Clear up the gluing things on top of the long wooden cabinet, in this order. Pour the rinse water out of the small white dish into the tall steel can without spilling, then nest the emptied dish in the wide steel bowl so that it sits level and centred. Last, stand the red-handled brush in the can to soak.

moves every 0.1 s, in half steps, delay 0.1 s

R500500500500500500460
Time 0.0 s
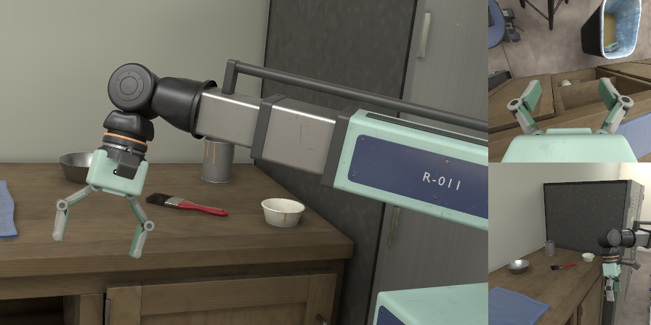C514 R458580453484593468407475473096e491529464

R501500502500498500460
R505500506502496499460
R509500511502488496460
R513500515505480493476
R518502521506470489500
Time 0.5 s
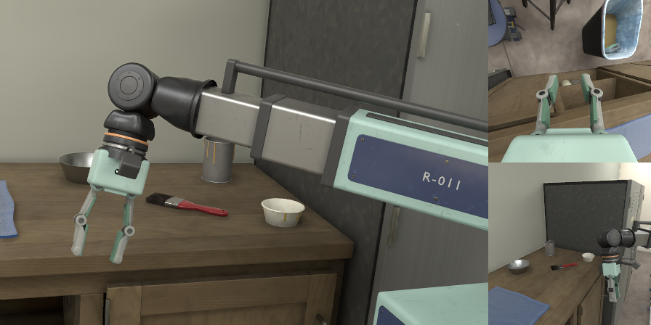C514 R459580454486594468408476470039e491529464

R522504528508462488500
R530504537509456486500
R536506548512452487500
R544506557514452485500
R552506566514452485500
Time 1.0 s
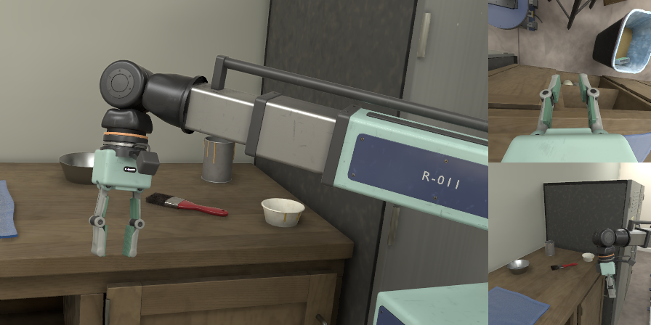C514 R464580460501596472417485446034e487529468

R560506575514452485500
R567504583515450487500
R573504590517450486500
R578502596517450486500
R584502602515452484500
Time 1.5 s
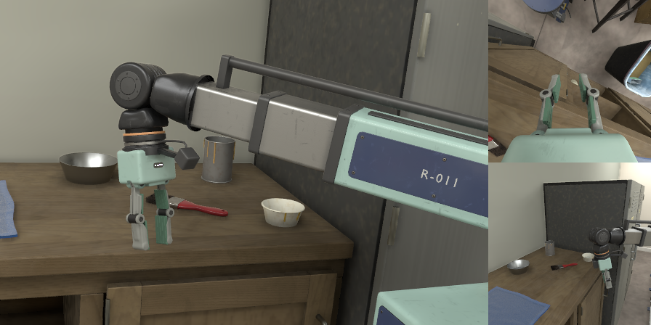C514 R476582475517597484438498421034e489529474

R588500607517452483500
R590498610515452481500
R594494611515452481500
R596492613514452480500
R596488610514452480500
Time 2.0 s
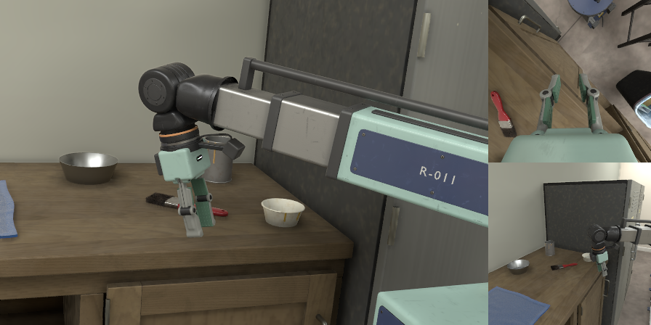C514 R493581495530595501466512407034e497529482

R595486609514454477500
R592486603513454475500
R588484598513454475500
R583484592512454474500
R578482583510454475500
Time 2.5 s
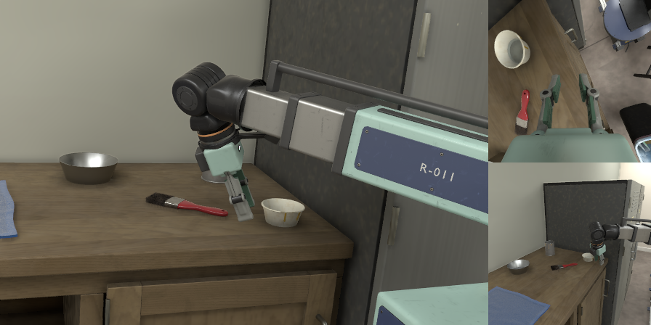C514 R511579515541589519498522402034e508530490

R573482577509454474500
R565482568509452474500
R560484562509452474500
R550486552509452474500
R542488545507454475500
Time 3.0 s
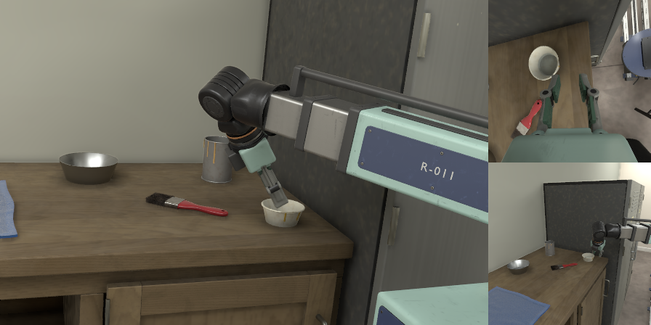C514 R525575529546580537532524408034e518532493

R534492536507456478500
R525494529507458481500
R518496521507464483500
R514498517507468486500
R511502512505476490500
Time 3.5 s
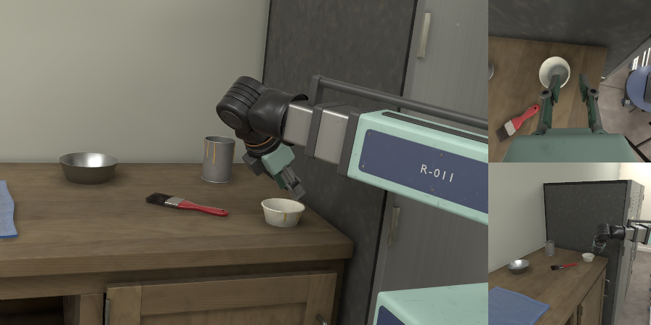C514 R531574535544572553559522422034e525535490

R509504511505484493500
R505504506502490496500
hold
hold
hold
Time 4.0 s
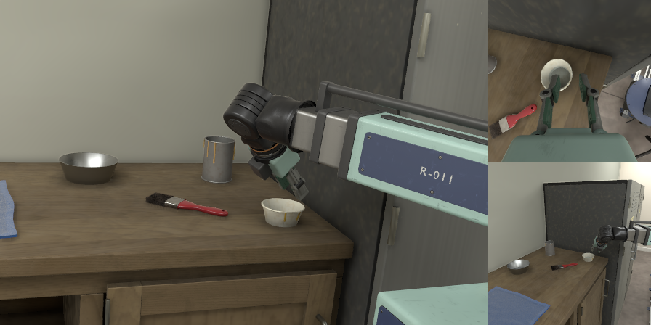C514 R532575536542569559567520428034e528536488

R501502502
R504510507
R508522515
R514540525
R518554532501500502500
R519558534
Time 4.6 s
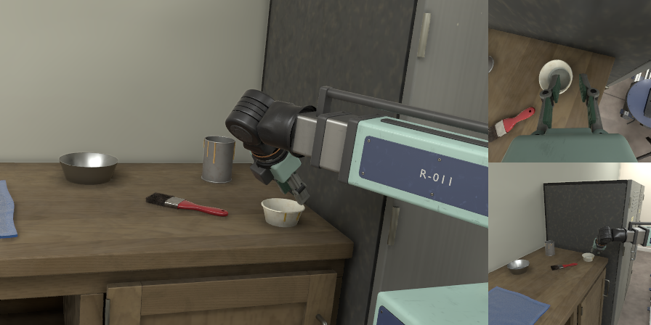C514 R533578539542569559567520428034e529539489

R518556530
R514542522
R510530515
R505518509
hold
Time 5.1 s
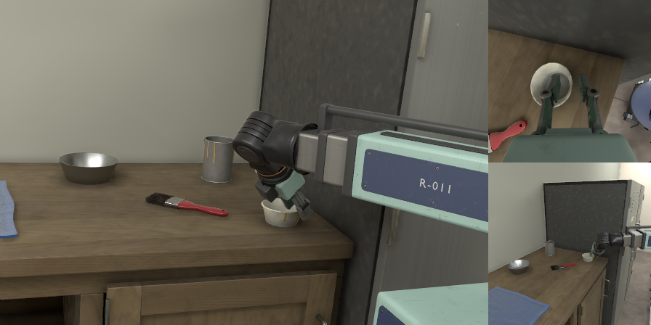C514 R536587544541569559567521428034e531546494

hold
hold
hold
R500500500500500500466
hold
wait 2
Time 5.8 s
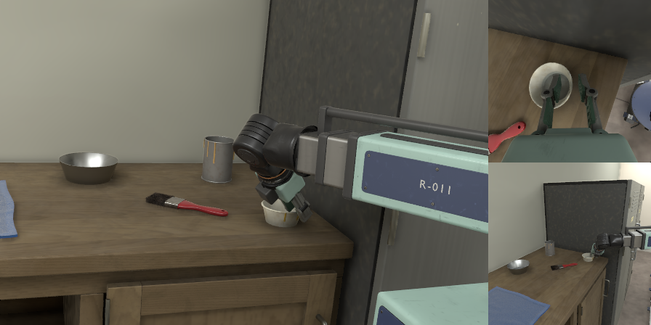C514 R536588544541569559567521428023e532547494

hold
hold
hold
hold
R501492502500498500500
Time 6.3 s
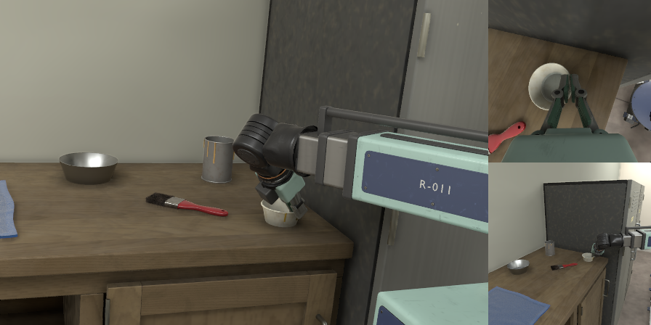C514 R536588544541569559567521428004e532547494

R501484502500496500500
R502468506500490500500
R499452511500486500500
R495432525500482500500
R489414539500482500500
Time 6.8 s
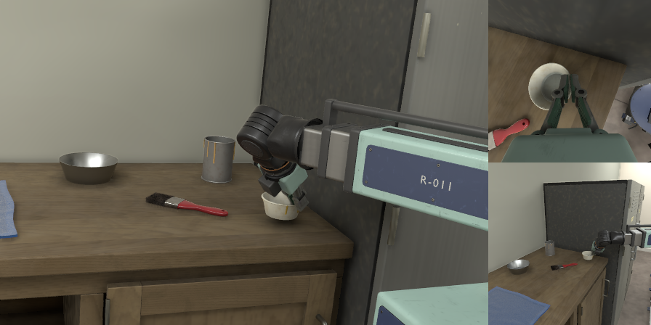C514 R536583545538570561570521432004e533544494

R482406558500482500500
R474402573500482500500
R467408587503482500500
R464416598503482500500
R460428609502484499500
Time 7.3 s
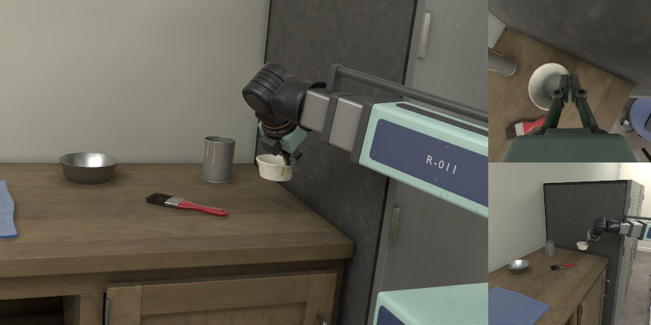C514 R532566557531570565578521440004e533530501

R457438615500484497500
R456450620499484493500
R453462623498484489500
R453472626496484483500
R452480627494486478500
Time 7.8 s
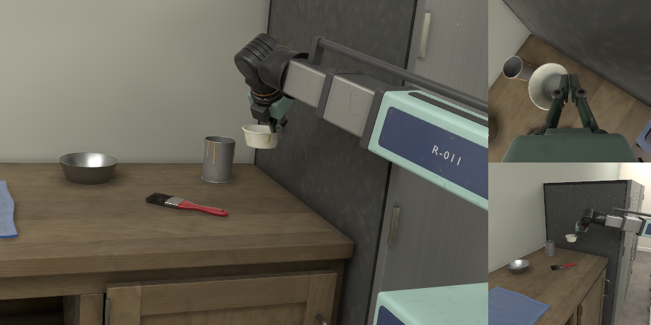C514 R524555579526569567584517449004e527520520

R453490626493484474500
R455498622493484471500
R458504611493484471500
R464508598495484473500
R470510582496484477500
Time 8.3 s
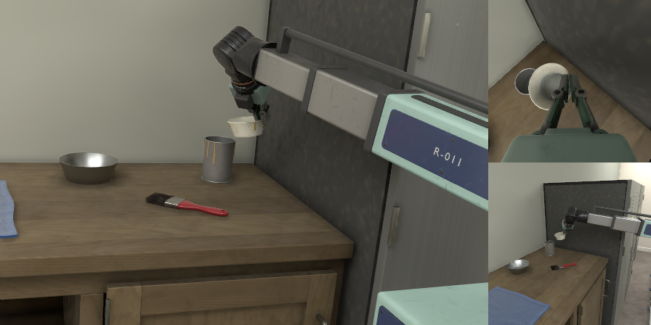C514 R516554602532568566590500457004e515519543

R477510565497486484500
R483508547498490491500
R488504532499492496500
hold
R497502508
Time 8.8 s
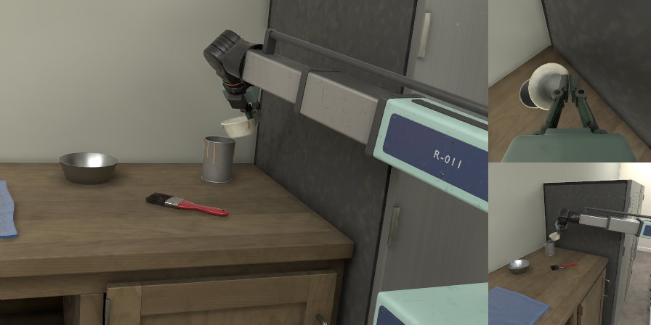C514 R512555614532566568593491465004e509521555

hold
hold
hold
hold
R498498501500500497500
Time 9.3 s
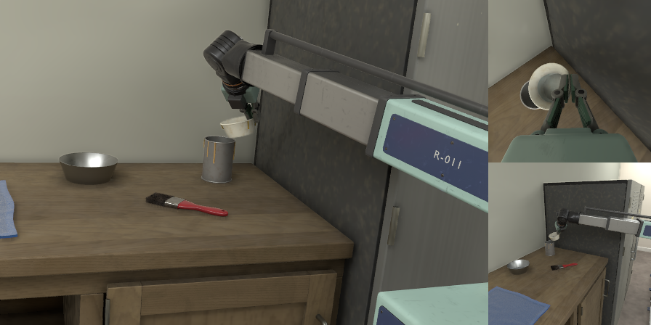C514 R512556614532566568593491465004e509521556

R496496501498500491500
R491492502497500481500
R487490503495500473500
R481488503493500461500
R476488505492500454500
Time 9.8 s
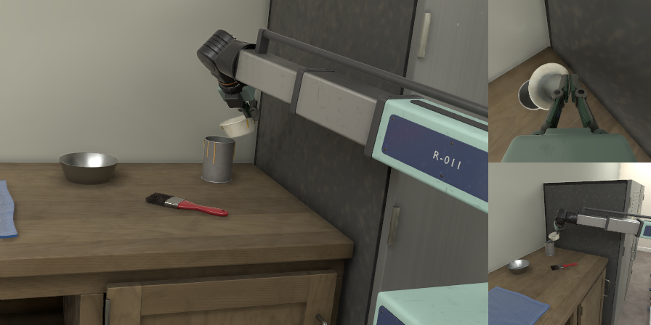C514 R511555615538564567592481466004e506521557

R470488505491500450500
R467488505492500448500
R464488505492500448500
R464490505494500447500
R464492505492500446500
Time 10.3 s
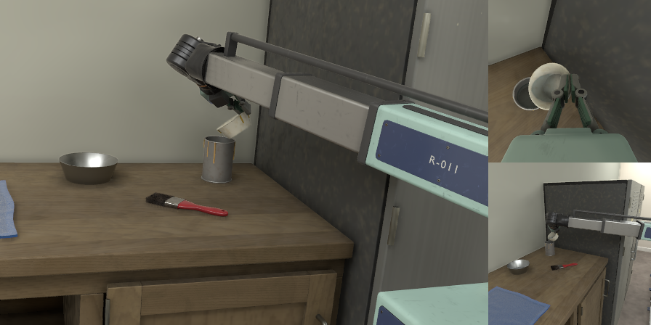C514 R505552616557552563581451468004e491524561

R461494504492500446500
R463494506492500446500
R463496506492500448500
R464500505492500448500
R464500505494500447500
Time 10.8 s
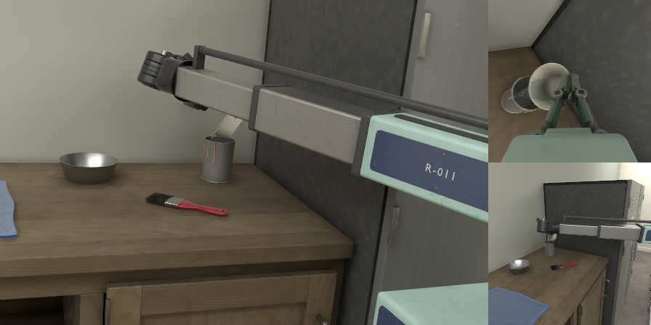C514 R498551617572533561558424472004e476533564

R464500505494500447500
R464502505492502446500
R466502503492502448500
R469502504493500450500
R474504504493500456500
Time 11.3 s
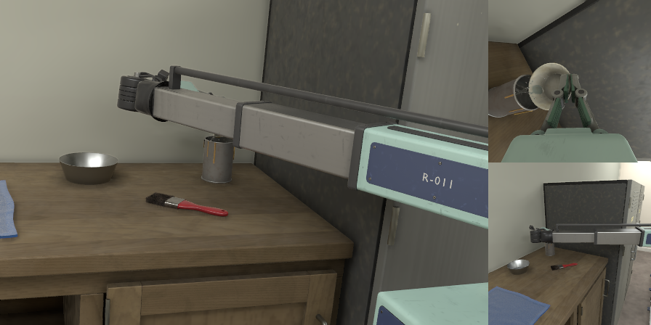C514 R492552618580509559529407476004e465545566

R477502504496500461500
R484504503496500471500
R489502502499500480500
R494500500498500489500
R497500500
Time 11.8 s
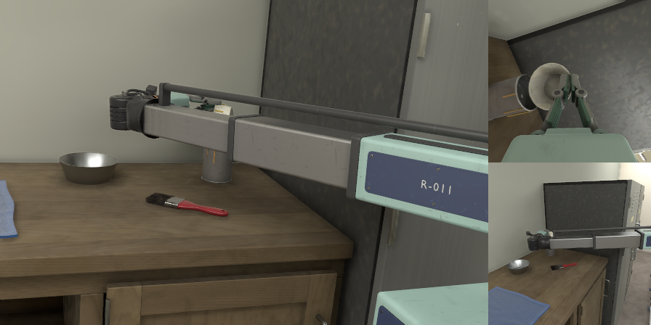C514 R488552618580494560508403479004e461554567

hold
hold
hold
R501500502501500504500
R503498500501500507500
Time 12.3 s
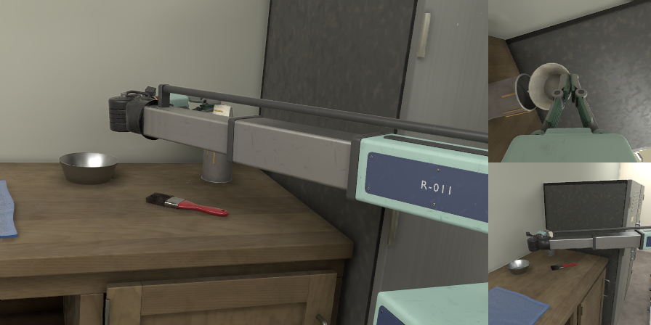C514 R488552618580493560506402480004e460555567

R506496500503500516500
R509494498504500526500
R513492497505500536500
R519490497506500543500
R523488496507500550500
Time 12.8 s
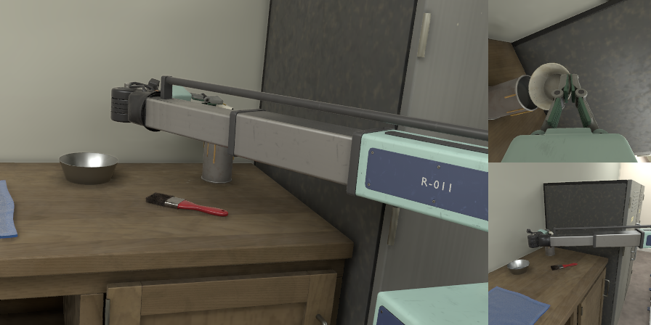C514 R489551618580503560520405477004e461550567

R526486496508500552500
R527482495508502554500
R526482493506502553500
R515480490506502553500
R501482486508502552500
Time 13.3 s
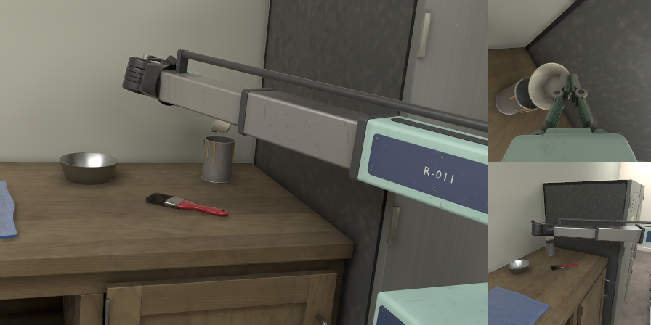C514 R494548617576526560550418472004e468536566

R477486480509502553500
R452492475509502553500
R424500468509502553500
R399506463509502553500
R379516459508504552500
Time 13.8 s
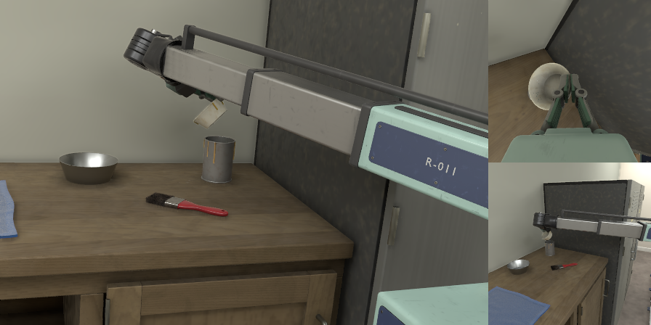C514 R487547613564547561575442467004e470523562

R367524457508504552500
R360532455508502549500
R359540453508502546500
R360546452508502546500
R362552451508502546500
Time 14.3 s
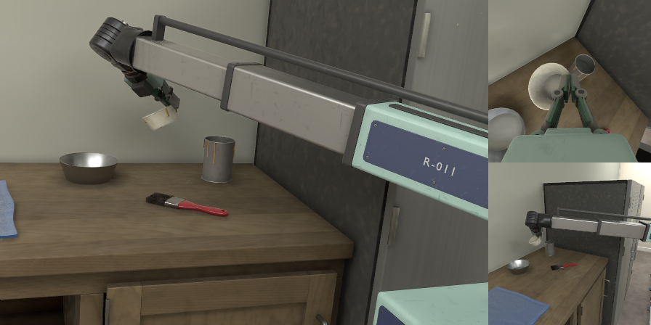C514 R462552605547561563588471463004e456519554

R366558453508502549500
R376564455509500550500
R392564459509500550500
R413564464510500547500
R433558471506500540500
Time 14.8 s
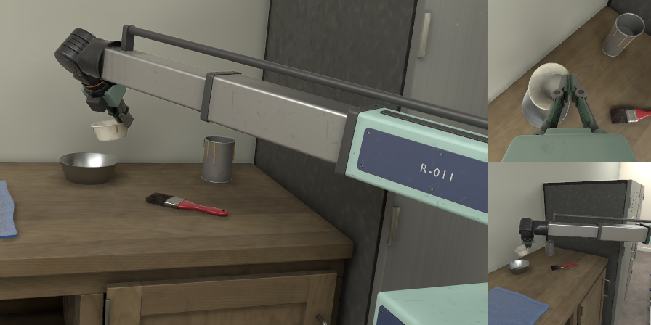C514 R438563597527569567592502461004e443525545

R448554477505500533500
R463546485503500521500
R477536488
R488522495
hold
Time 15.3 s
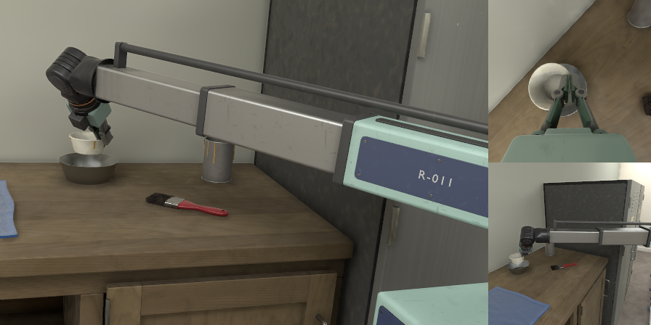C514 R429572593515570570590519461004e441533540

hold
hold
hold
R500510500
R502524499
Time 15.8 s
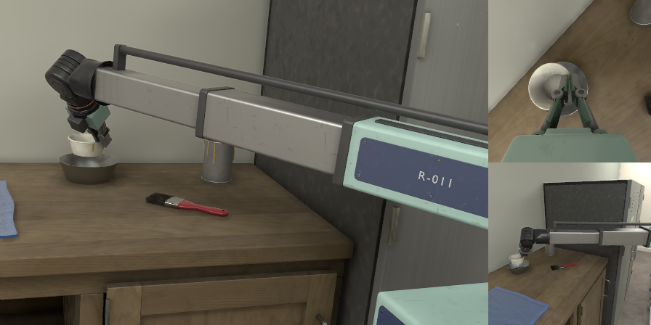C514 R429573593515570570590519461004e441534539

R503544500
R503560500
R501564502
R500558500
R500544500
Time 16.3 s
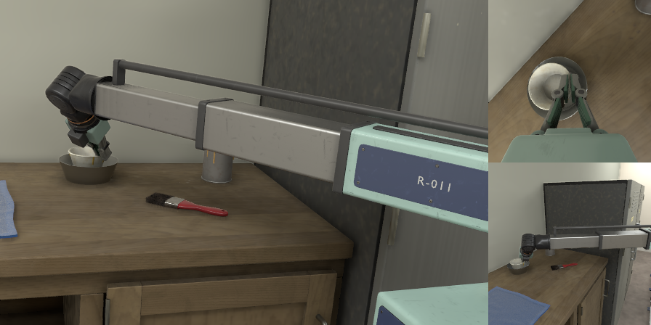C514 R429582593515570570590519461004e441541539

R500532500
R500518500
hold
hold
hold
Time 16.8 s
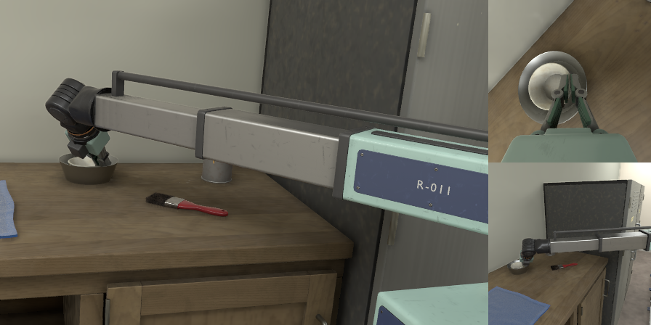C514 R429587593515570570590519461004e441547540

R500502500500500500510
R500502500500500500506
hold
hold
hold
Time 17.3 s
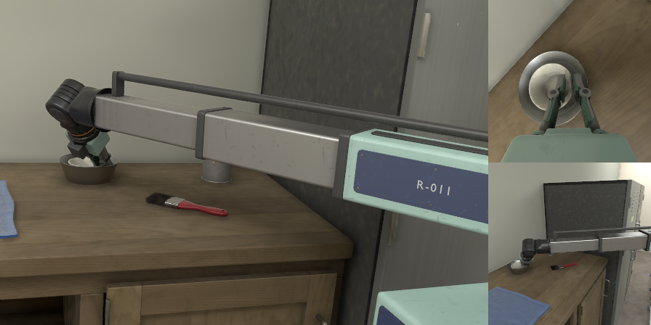C514 R429587593515570570590519461012e441547539

hold
hold
hold
R500498500498502501500
R502494499498504504500
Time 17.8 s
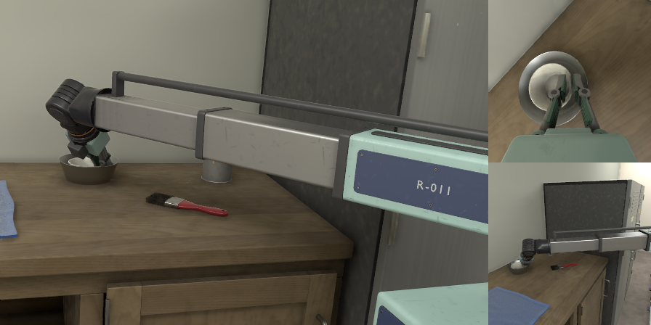C514 R429587593515570570590519461012e441547539

R503486497495510507500
R506478495492516512500
R509470492487522519500
R515466487484528524500
R525466483481534527500
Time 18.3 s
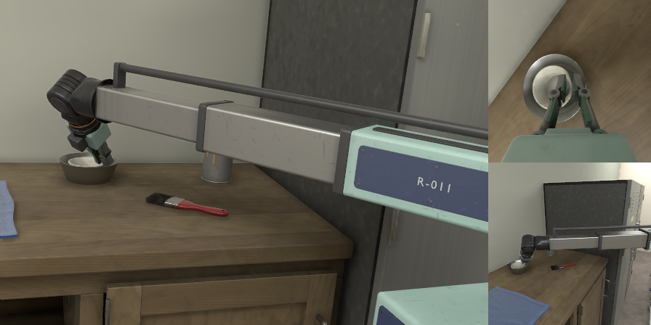C514 R430584592515574565585524453012e441543541

R536466477480538528500
R550468469478538530500
R563474463478538530500
R578476456477540531500
R590480451477540531500
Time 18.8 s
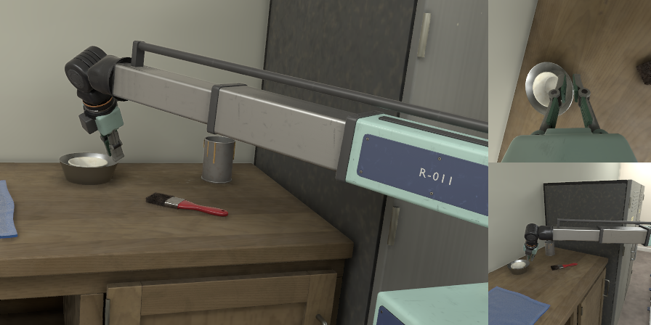C514 R438578587514585551565531431012e449532543

R603484445477540531500
R612486440478540530500
R619488436478540530500
R624490435479540531500
R624494432479538531500
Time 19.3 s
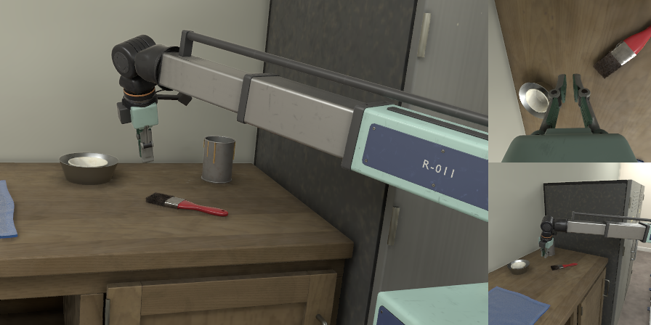C514 R458575576507593535538530413012e470525541

R625494433479538531500
R619496436479538531500
R615498440481540533500
R605500443481540533500
R597502447481540533500
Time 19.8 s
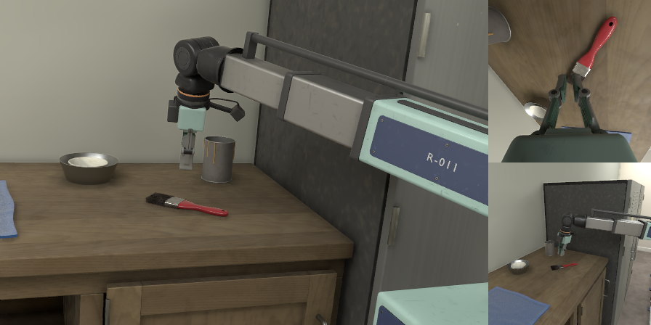C514 R481574563494597523508524403012e499522534

R584504456481538533500
R571504462481538533500
R556506470481536530500
R543506476482532529500
R530508482486528523500
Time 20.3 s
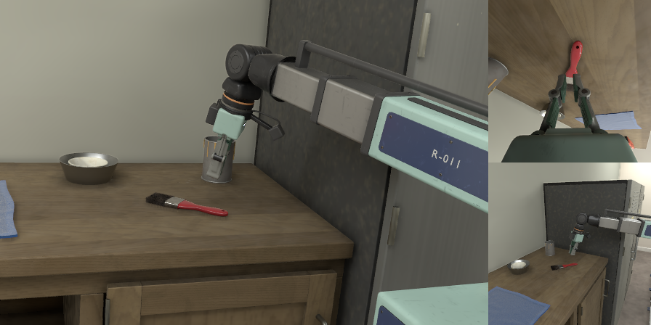C514 R495575555477596515480510403012e523523528

R519508489487522519500
R513508491491516514500
R509510495494512508500
R505508496497506505500
hold
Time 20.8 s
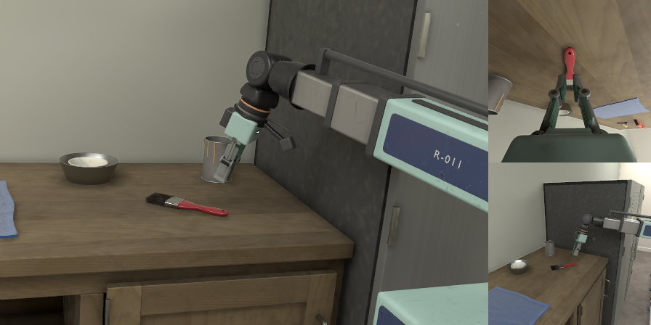C514 R499576553469594512467501406012e532526527

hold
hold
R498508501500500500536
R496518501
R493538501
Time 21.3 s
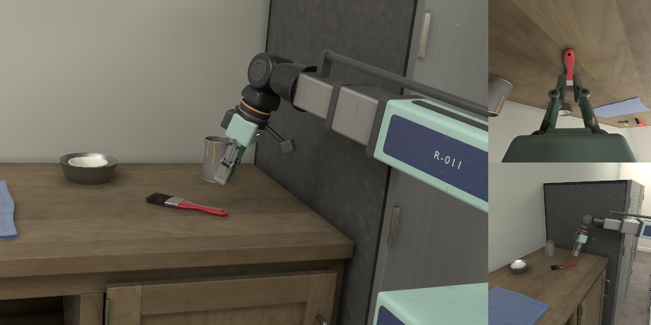C514 R499577553468594512466500406012e532527527

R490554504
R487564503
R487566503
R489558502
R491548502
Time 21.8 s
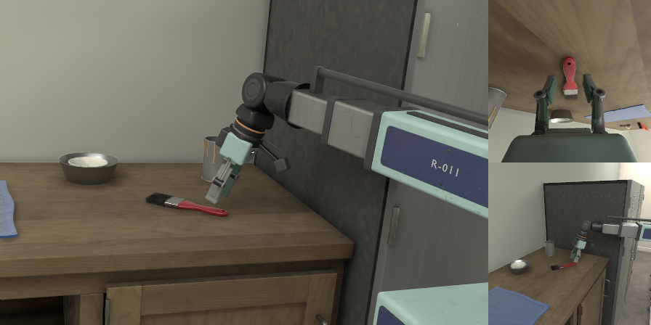C514 R497587554468594512466500406048e531534527

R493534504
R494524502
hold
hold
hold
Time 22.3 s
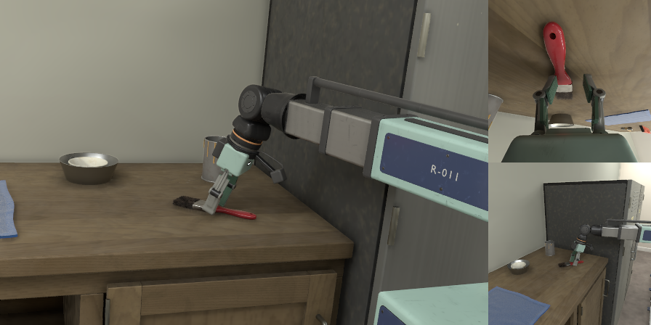C514 R496592554468594513466501406048e530539528

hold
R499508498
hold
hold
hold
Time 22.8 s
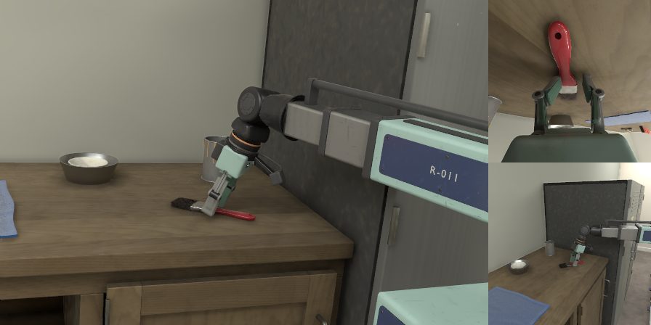C514 R496593554468594512466501406046e529540528

hold
R502496499
R506486498
R516468494498498501500
R529454491497496500500
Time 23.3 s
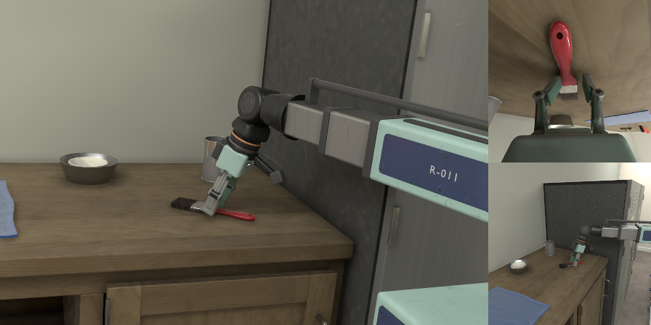C514 R496592554468594512466500406046e530540528

R548458488497492500500
R563474487
R564502492
R557524495500502500500
R537538500
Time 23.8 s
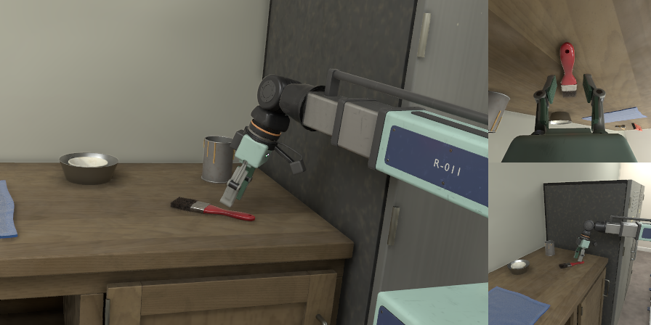C514 R505587552467594510469499405048e537535526

R520540501
R507532502
R501524502
hold
hold
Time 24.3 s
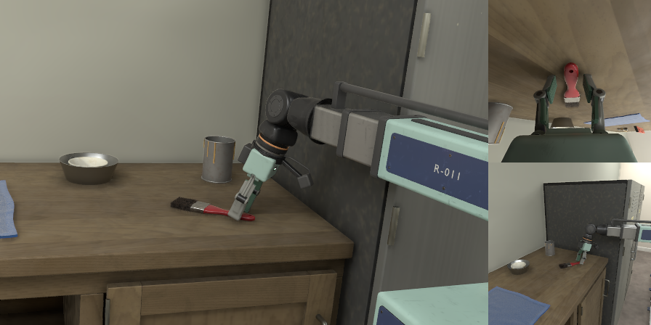C514 R509594552468594510468499405048e542540526

R500502500
hold
hold
R500500500499500498500
R502498499495500494500
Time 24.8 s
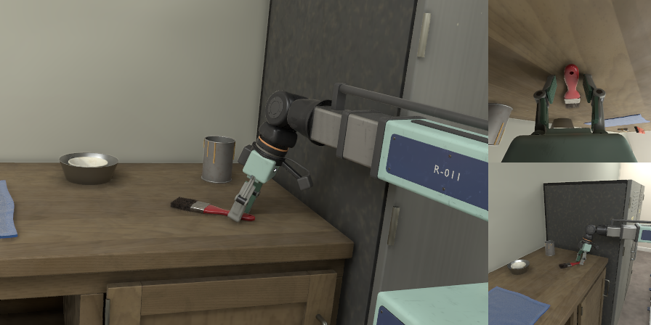C514 R509594552468594510468499405048e541541526

R502494499489500488500
R502488499486500481500
R502468499479498473500
R499446498477498470500
R492420499
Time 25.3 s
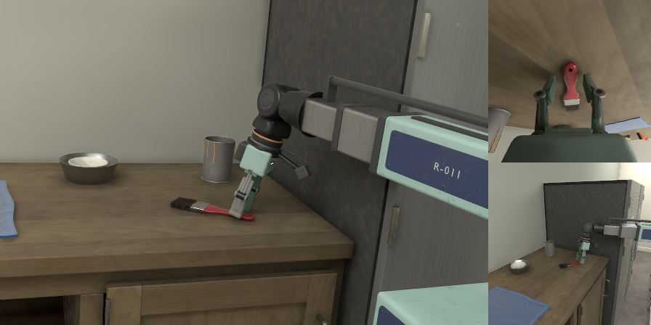C514 R509591552477597502468495405048e537538529

R489406499492500491500
R490420498508502509500
R496450498518502521500
R502496496525502529500
R509534495524502527500
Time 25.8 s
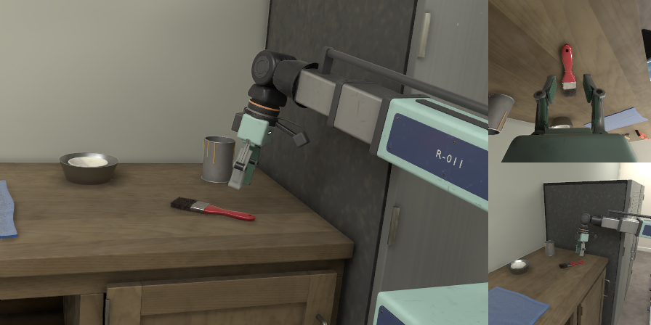C514 R508578552478598502467495406048e534525531

R513562494517502520500
R513572494
R509570495
R503560497
R502546499
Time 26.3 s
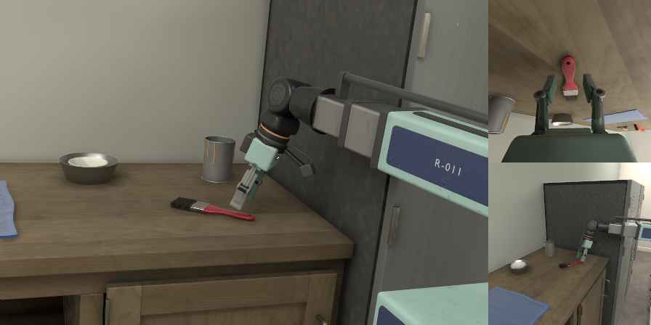C514 R509589550468594511467500406048e542535524

R500532500
hold
hold
hold
hold
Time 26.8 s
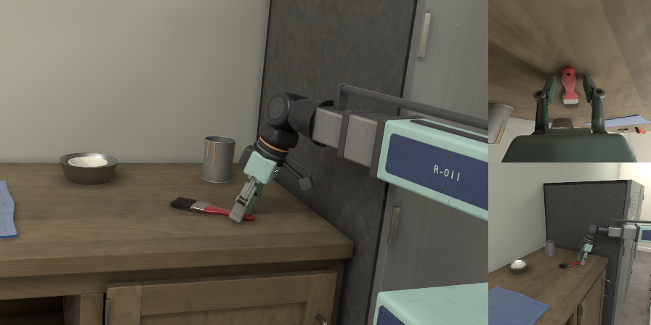C514 R509594550468594511467500406048e542541524

R500500500500500500460
R500500500500500500460
R500500500500500500460
R500500500500500500465
hold
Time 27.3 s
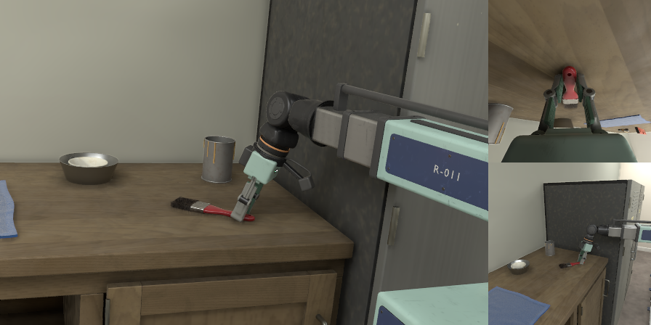C514 R509594550468594511467500406024e542541524

hold
hold
hold
R500494503502498499500
R501484507502494496500
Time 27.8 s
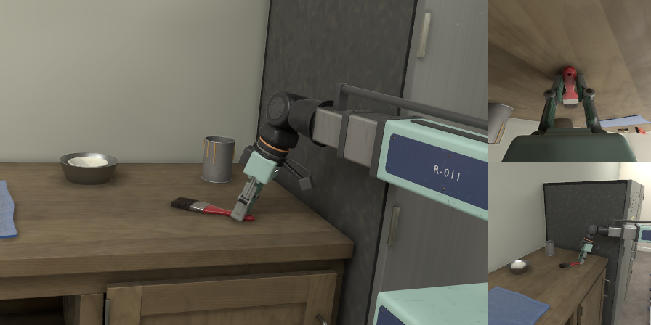C514 R509594550468594511467500406024e542541524

R500468516504488489500
R501452523505482482500
R500438537509476474500
R500426548511470470500
R496418562512468465500
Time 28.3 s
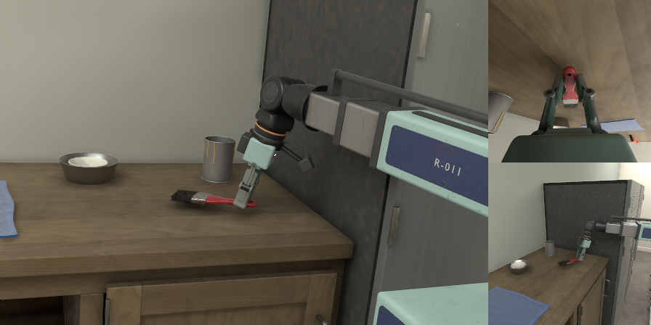C514 R510586554476596512477506403024e539535527

R492414573512466463500
R491412584514466461500
R489410594514464461500
R490408604514464461500
R491410614514464461500
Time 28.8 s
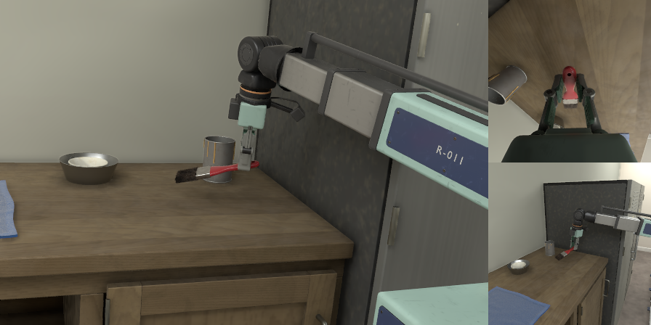C514 R509570569497599517502517401024e526520538

R495410622514466461500
R497412627514466461500
R498412629512466463500
R500416630511466461500
R498420629511464461500
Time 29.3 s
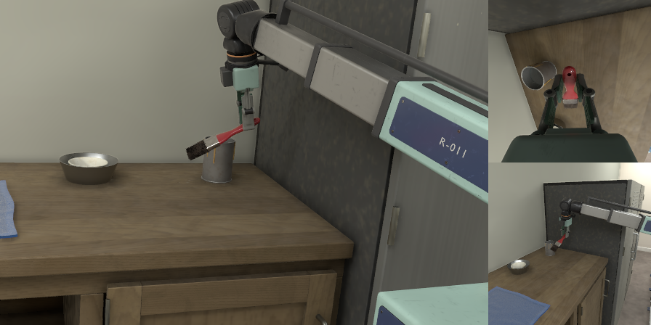C514 R508553592517595526529521407024e514506556

R497424625511464461500
R496428617511464461500
R494434609511464461500
R488444596511464461500
R483452584511464461500
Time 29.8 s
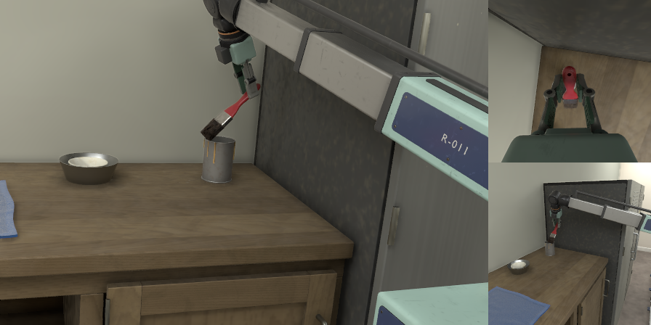C514 R508539615533586538555515418024e504497573

R476462566510466462500
R472470551509468465500
R471480536509472471500
R474488525507478475500
R480496517505484482500
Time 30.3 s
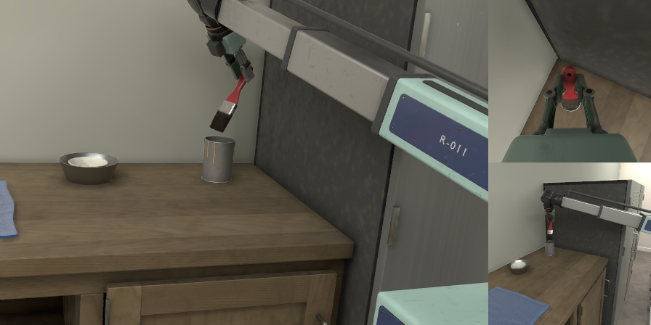C514 R503533627542575551574505432024e495496579

R486502512504490489500
R492502507502494493500
R495502504
hold
hold
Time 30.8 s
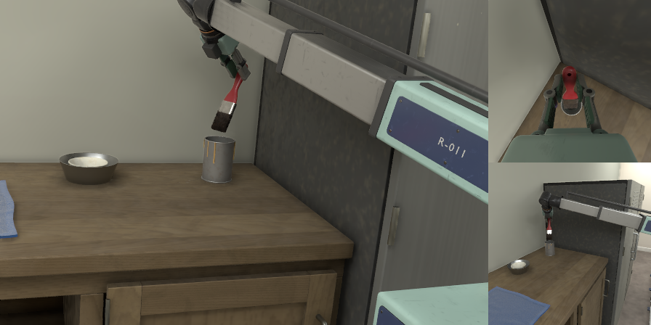C514 R501533629544571555578500437024e491498578

hold
R499510498
R499522498
R497546497
R496568495499498498500
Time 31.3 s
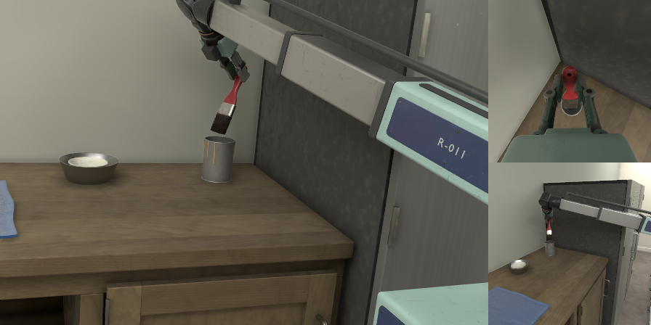C514 R501534629544571555578500437024e491499578

R493588492
R492598491497498500500
R491598489
R492590491
R494576490
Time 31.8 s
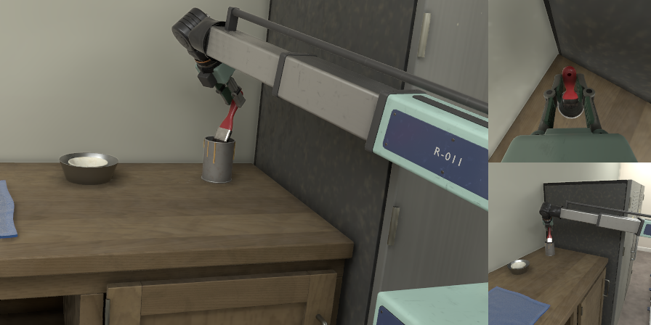C514 R499551628544571555578499438024e490512577

R493560492
R495544494
R497530497
R499516498
hold
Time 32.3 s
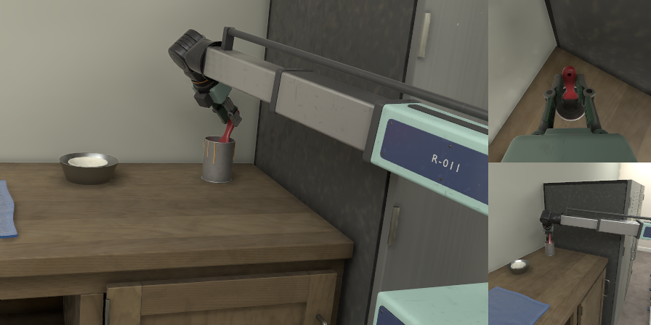C514 R498561626544571555578499438024e489523576

hold
hold
R500502500500500500522
hold
hold
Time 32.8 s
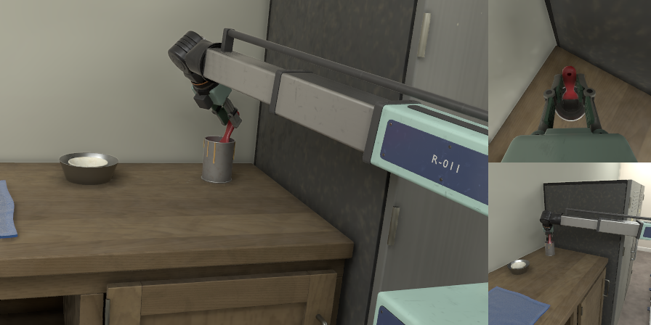C514 R498562626544571555578499438031e489523576

hold
hold
hold
R497490497500500500520
R495476491
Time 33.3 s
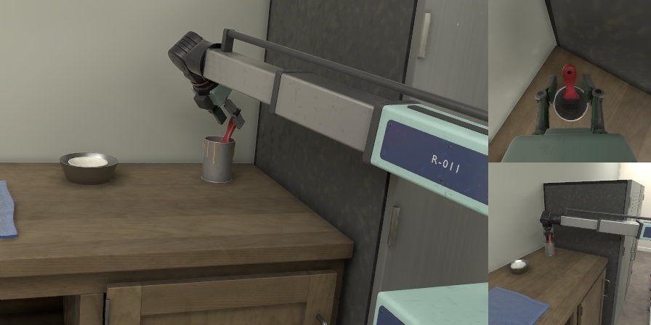C514 R498562626544571555578499438046e489524576

R487452482
R480428475
R475404469
R474390467
R475392469
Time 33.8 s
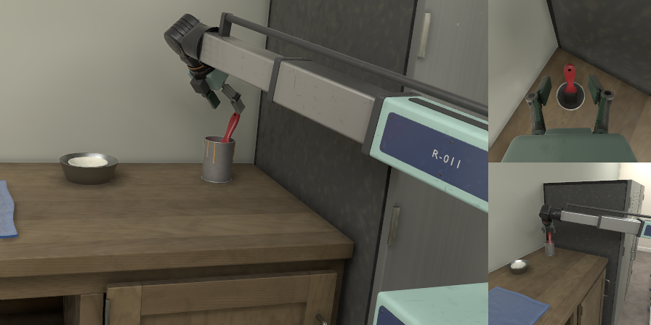C514 R496551622544571555578499438066e487516573

R478404472
R484428479
R490450485
hold
R497486497
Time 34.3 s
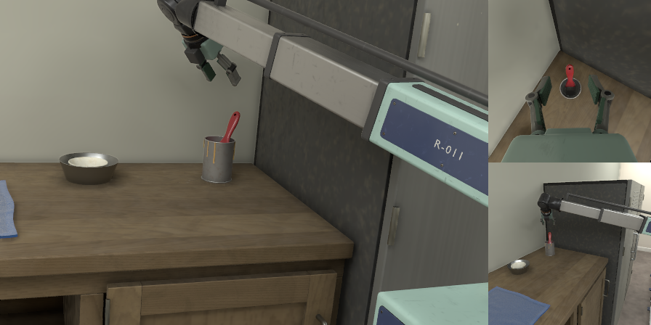C514 R492535618544571555578499438066e483500569

hold
hold
hold
hold
hold
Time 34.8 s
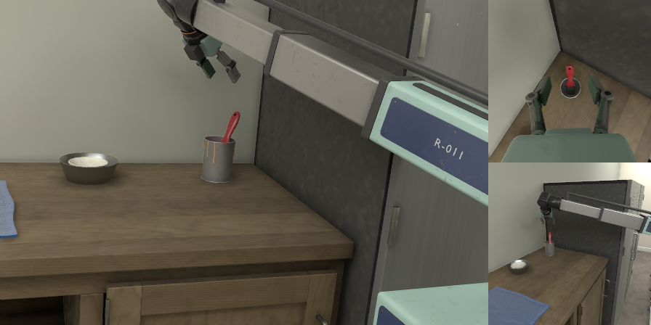C514 R492534618544571555578499438066e483499568

hold
hold
hold
hold
hold
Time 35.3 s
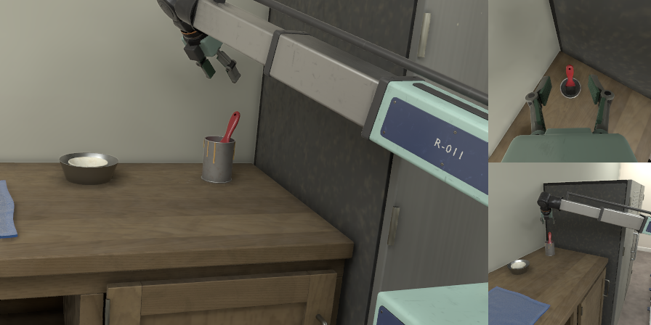C514 R492534618544571555578499438066e483499568

hold
hold
hold
hold
hold
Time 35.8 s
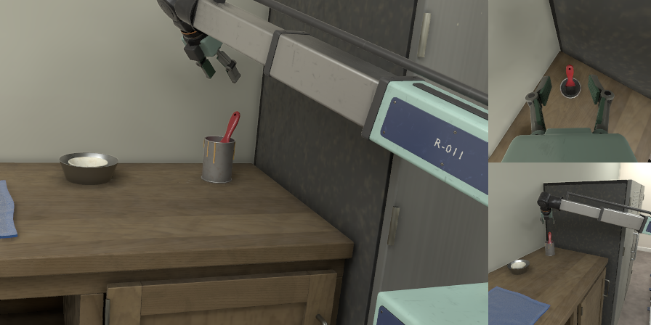C514 R492534618544571555578499438066e483499568

hold
hold
hold
hold
hold
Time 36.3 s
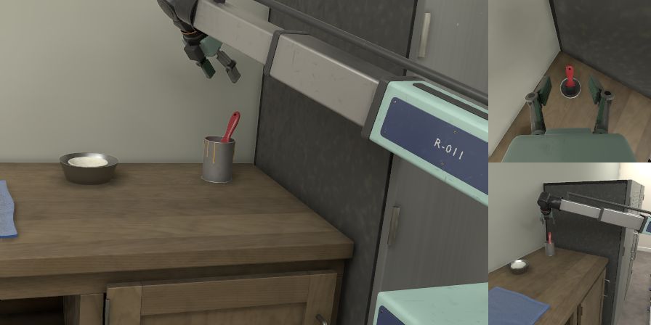C514 R492534618544571555578499438066e483499568

done
